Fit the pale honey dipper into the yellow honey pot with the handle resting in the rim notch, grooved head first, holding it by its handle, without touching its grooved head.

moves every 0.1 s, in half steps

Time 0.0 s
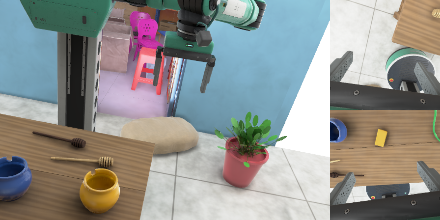C528 R401561379500600500400500498110e329526436 L521572416500600499400500498110e573530493

R497498502 L497498502500500500460
L486502496500510500460
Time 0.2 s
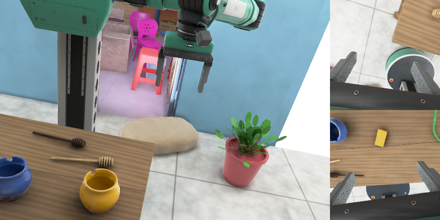C528 R401561379500600500400500498110e329526436 L521572416500600499400500499087e573530493

L467510488500526500460
L449520477502540499460
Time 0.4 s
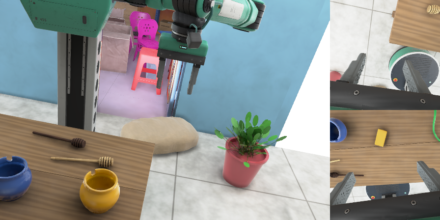C528 R401561379500600500400500498110e329526436 L517574414500600500401500512056e572530491

L432526470503554500465
L424530466503560500500
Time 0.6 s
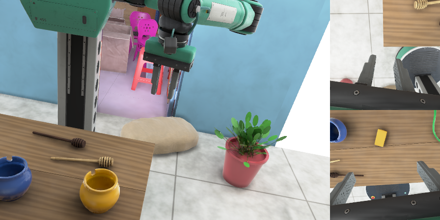C528 R401561379500600500400500498110e329526436 L509577410500600501406499533032e568532484

L423532464502560499500
R500498503 L424534466502560499500e451506432
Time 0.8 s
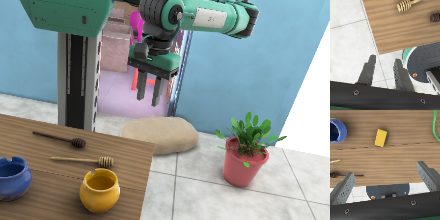C528 R401561379500600500400500498110e329526436 L503580406501600502413500549032e563533477

L424536466502562499500e445508434
L424538463500562497500
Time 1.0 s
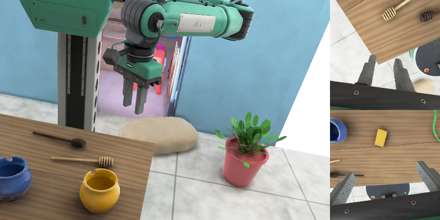C528 R401561379500600500400500498110e330526436 L492585401502600502431500572032e558534469

L423542464500560497500
L424550466500562497500
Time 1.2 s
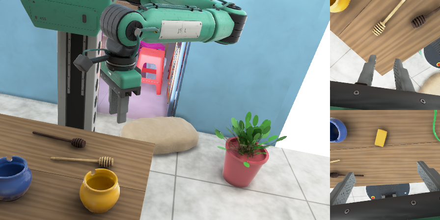C528 R401561379500600500400500498110e329526436 L484590397504600502449500586032e551536463

L426550465500562497500
L434552468500556497500
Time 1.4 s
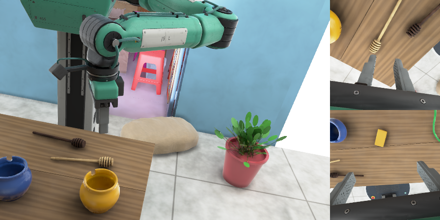C528 R401561379500600500400500498110e329526436 L476596393505600502471500596032e544539457

L446554474500548497500e443520461
L463550483499538498500e463514476
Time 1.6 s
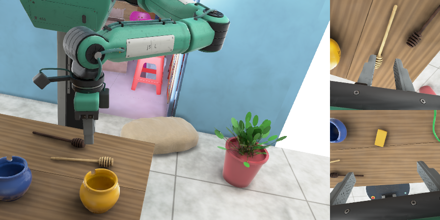C528 R401561379500600500400500498110e329526436 L471603390507600502487499599032e538541453

L480540491498526501500e475516484
L492524496498514501500e487514493
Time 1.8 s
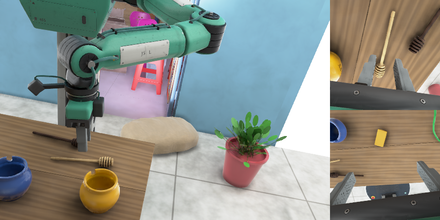C528 R401561379500600500400500498110e329526436 L469607389507600501496499600032e536542451

L496508501
hold
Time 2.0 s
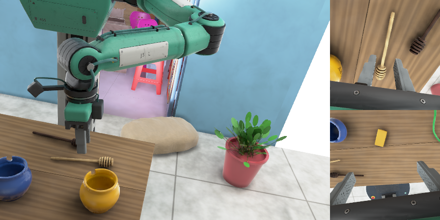C528 R401561379500600500400500498110e329526436 L469607389507600500497500600032e536543451

L500498503500500500500
hold
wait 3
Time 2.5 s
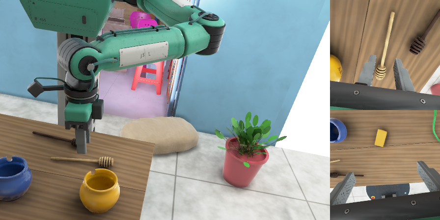C528 R401561379500600500400500498110e330526436 L469607389507600500497500600032e536543451

L498496504
hold
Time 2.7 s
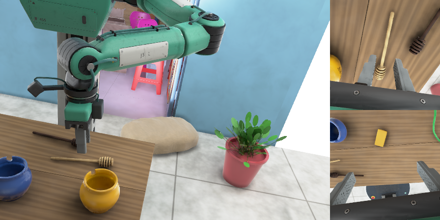C528 R401561379500600500400500498110e330526436 L469607390507600500497500600032e536543451

hold
L495498504
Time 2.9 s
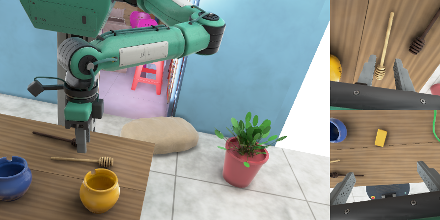C528 R401561379500600500400500498110e330526436 L469607390507600500497500600032e536543451

L476506502
L454518501
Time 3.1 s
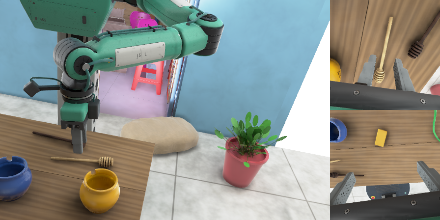C528 R401561379500600500400500498110e330526436 L465608390507600500497500600032e534543450

L447528501499502498500
L450532501
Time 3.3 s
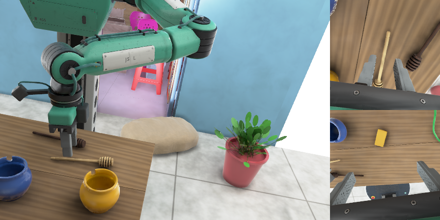C528 R401561379500600500400500498110e330526436 L460612390507600500498500600032e530545448

L464532500
L478530502
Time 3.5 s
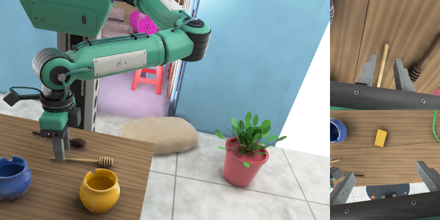C528 R401561379500600500400500498110e330526436 L456616389507600500498500600032e526548447

L491524502
L496514501
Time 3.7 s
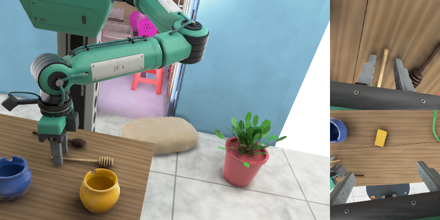C528 R401561379500600500400500498110e330526436 L456618389507600500497500600032e525549446

L498506501
hold
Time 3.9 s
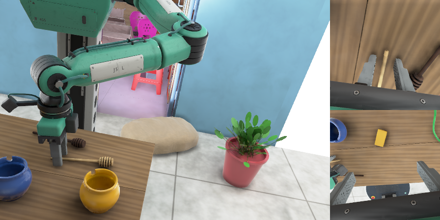C528 R401561379500600500400500498110e330526436 L455619389507600500498500600032e525550446

hold
L500498503500500500468
hold
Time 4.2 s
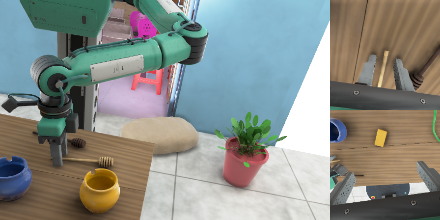C528 R401561379500600500400500498110e329526436 L455619389507600500498500600024e525550446

hold
hold
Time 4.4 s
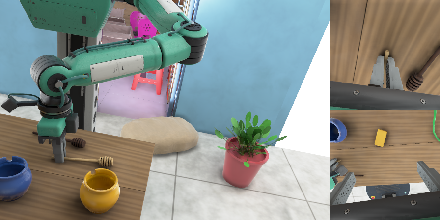C528 R401561379500600500400500498110e329526436 L455619389507600500498500600006e525550446

L500496503
L498480501500502503500
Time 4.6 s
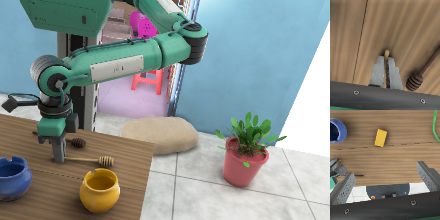C528 R401561379500600500400500498110e330526436 L455619389507600500498500600006e525550446

L498460501498504507500
L499436498497510515500e525478508
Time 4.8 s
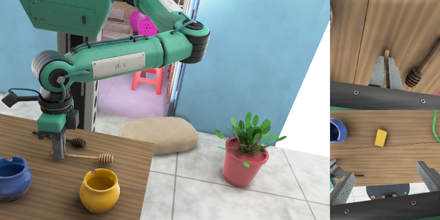C528 R401561379500600500400500498110e330526436 L455615389505600499499501600006e526548447

L501420494497516525500e538472516
L503408490497522535500
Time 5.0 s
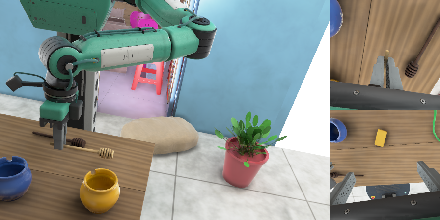C528 R401561379500600500400500498110e330526436 L455606389496600498505502600006e531545448

L507400487496526544500
L512402483499528547500
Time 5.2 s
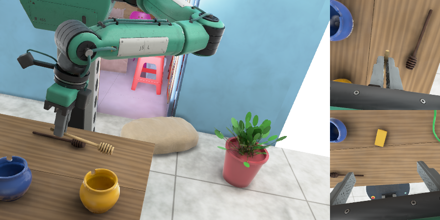C528 R401561379500600500400500498110e329526436 L456595387480598498514505599006e536544452

R500498503 L517410479500528548500
L523418474503530552500
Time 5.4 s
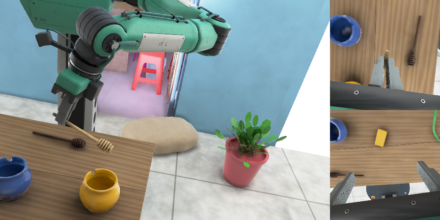C528 R401561379500600500400500498110e329526436 L458585385462593501524508597006e540544454

L529428472504530550500
L533440471509530549500
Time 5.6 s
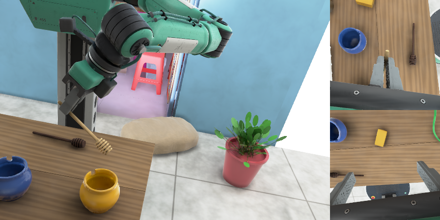C528 R401561379500600500400500498110e329526436 L461577381446584508533512594006e541546455

L538448470510530548500e467512481
L537468473510526541500e458506472
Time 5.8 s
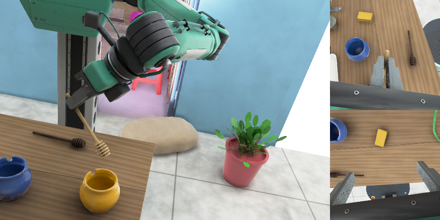C528 R401561379500600500400500498110e330526436 L466572378433572519541515590006e538547453

L531484475509520534500
L523496484508516527500
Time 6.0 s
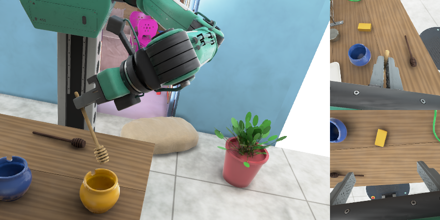C528 R401561379500600500400500498110e330526436 L470570375426561527546518587006e534548451

L514502492507512518500
L506502498503506508500
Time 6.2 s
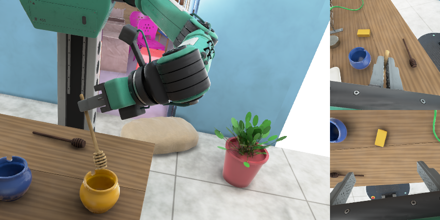C528 R401561379500600500400500498110e329526436 L472570373423555532549520585006e529549448

L501500502501502502500
hold
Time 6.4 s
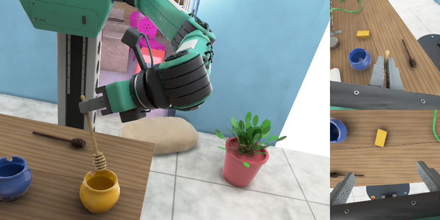C528 R401561379500600500400500498110e329526436 L472571373422554533549520585006e528549448

L498498504
L498500504
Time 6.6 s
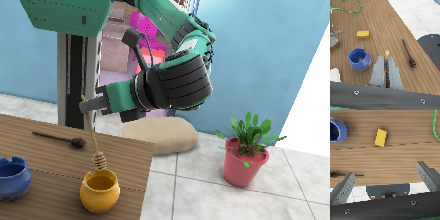C528 R401561379500600500400500498110e329526436 L472571373422554533550520585006e528549448

L500514500
L503532498
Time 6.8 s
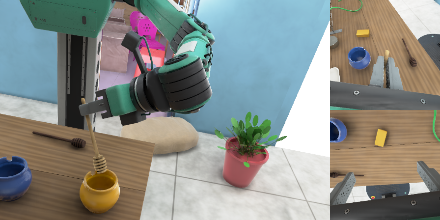C528 R401561379500600500400500498110e329526436 L472573373422554533549519585006e528549448

L506546495
L506550495
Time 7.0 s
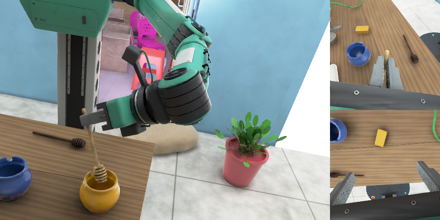C528 R401561379500600500400500498110e329526436 L473579371422553533549519585006e526551447

L505544496499500498500
L503534498
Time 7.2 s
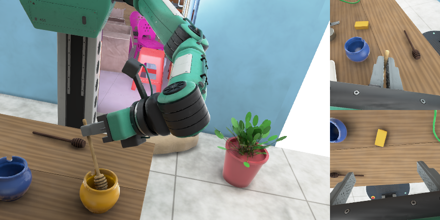C528 R401561379500600500400500498110e329526436 L474583371423554533550519585006e524553447

L502524499
L502516499
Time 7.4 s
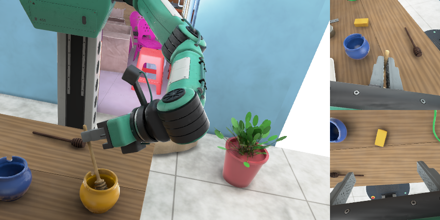C528 R401561379500600500400500498110e329526436 L474586370423554533550520585006e523553446

L500508503
hold
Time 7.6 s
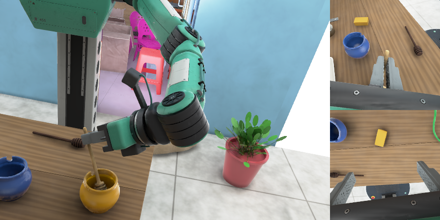C528 R401561379500600500400500498110e329526436 L474587370423554533550520585006e522554446

hold
hold
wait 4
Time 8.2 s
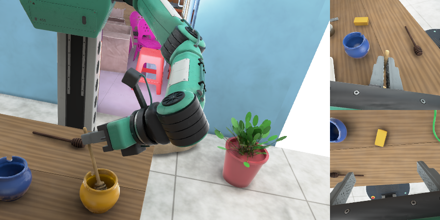C528 R401561379500600500400500498110e329526436 L474587370423554533550520585006e523554446

L497500505
L497504505
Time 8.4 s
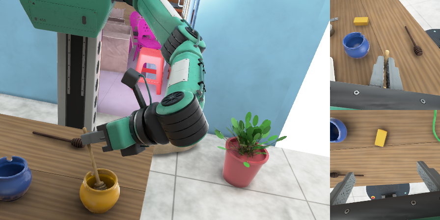C528 R401561379500600500400500498110e329526436 L474587370423554533550520585006e523554446

L497508505
L497508505
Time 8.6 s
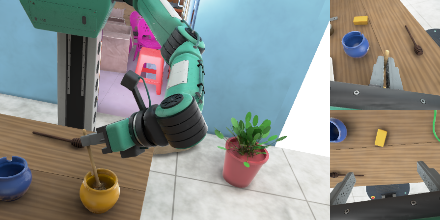C528 R401561379500600500400500498110e329526436 L474589370423554533550519585006e523555446

L497508505
L497508505
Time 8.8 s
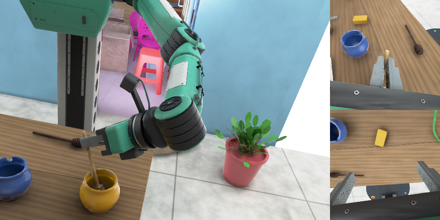C528 R401561379500600500400500498110e329526436 L474590371423554533550519585006e522555446

L498506504
L500504503
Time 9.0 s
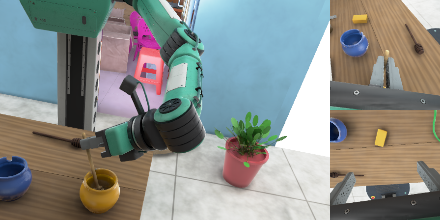C528 R401561379500600500400500498110e329526436 L474591370423554533550519585006e522556446

L501502502
L500500503
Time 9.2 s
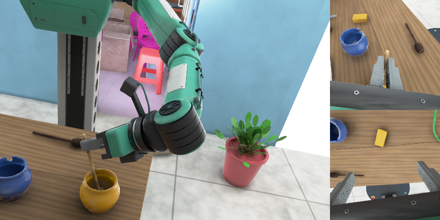C528 R401561379500600500400500498110e329526436 L474591370423554533550519585006e522556446

hold
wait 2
L498498504500500500540
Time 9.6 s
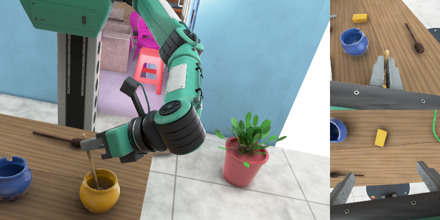C528 R401561379500600500400500498110e329526436 L474591370423554533550520585006e522556446

hold
hold
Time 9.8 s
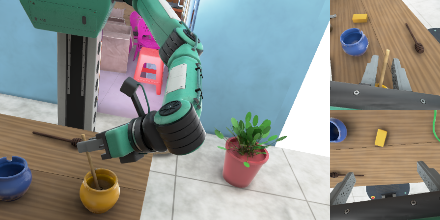C528 R401561379500600500400500498110e329526436 L474591370423554533550519585035e521556446

hold
hold
hold
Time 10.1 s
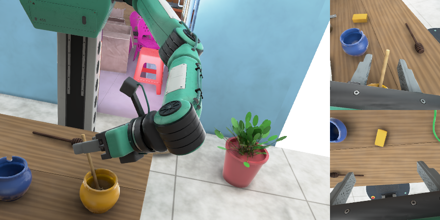C528 R401561379500600500400500498110e329526436 L474591370423554533550519585046e521556446

L504492502
L514484499
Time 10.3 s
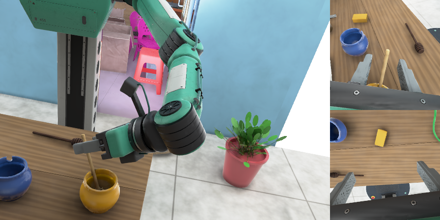C528 R401561379500600500400500498110e329526436 L474591370423554533550519585046e521555446

L523470494
L531456491
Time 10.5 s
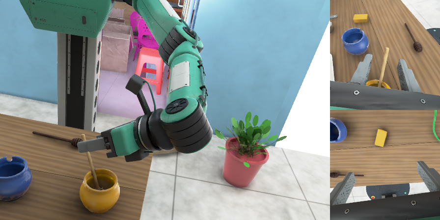C528 R401561379500600500400500498110e329526436 L477588369423554533550519585046e521553445

L529440492
L521426494
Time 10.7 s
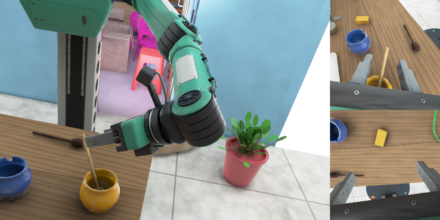C528 R401561379500600500400500498110e329526436 L481582367423554533550519585046e519549443

L512426498e482450487
L505436503e491458492
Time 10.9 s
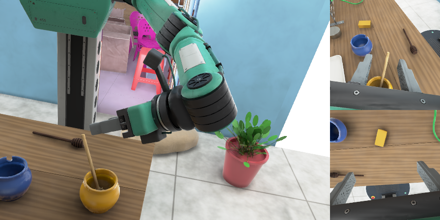C528 R401561379500600500400500498110e329526436 L482574366423554533550519585046e518544442

L502456506
hold
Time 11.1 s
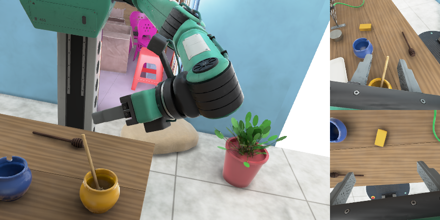C528 R401561379500600500400500498110e329526436 L483569366423554533550519585046e519541442

L497494505
hold
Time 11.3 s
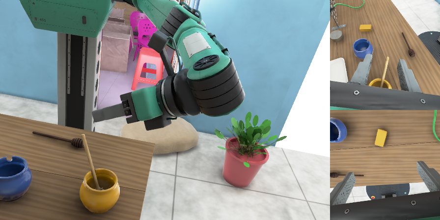C528 R401561379500600500400500498110e329526436 L483569366423554533550519585046e519541442

hold
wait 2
L496498508
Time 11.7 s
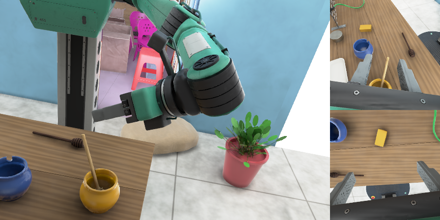C528 R401561379500600500400500498110e329526436 L483569366423554533550519585046e519541442

hold
hold
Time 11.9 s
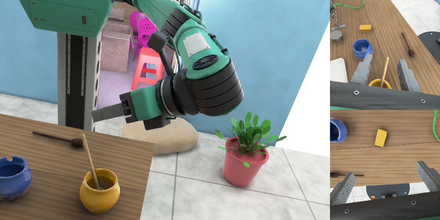C528 R401561379500600500400500498110e329526436 L483569367423554533550519585046e520541443

L498498507
hold
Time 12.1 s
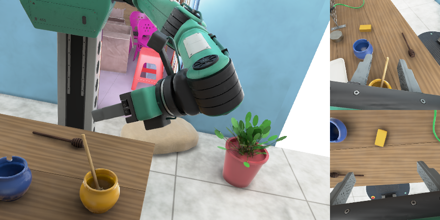C528 R401561379500600500400500498110e329526436 L483569367423554533550519585046e520541443

hold
hold
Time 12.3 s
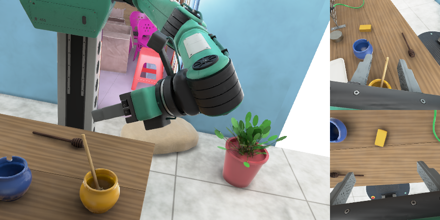C528 R401561379500600500400500498110e329526436 L483569367423554533550519585046e520541443

hold
hold
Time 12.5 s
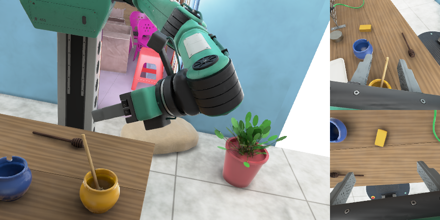C528 R401561379500600500400500498110e329526436 L483569367423554533550519585046e520541443

hold
hold
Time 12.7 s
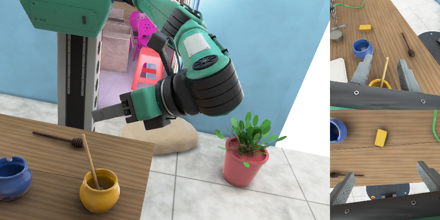C528 R401561379500600500400500498110e329526436 L483569367423554533550519585046e520541443

hold
hold
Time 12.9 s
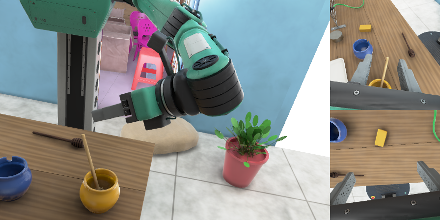C528 R401561379500600500400500498110e329526436 L483569367423554533550519585046e520541443

done
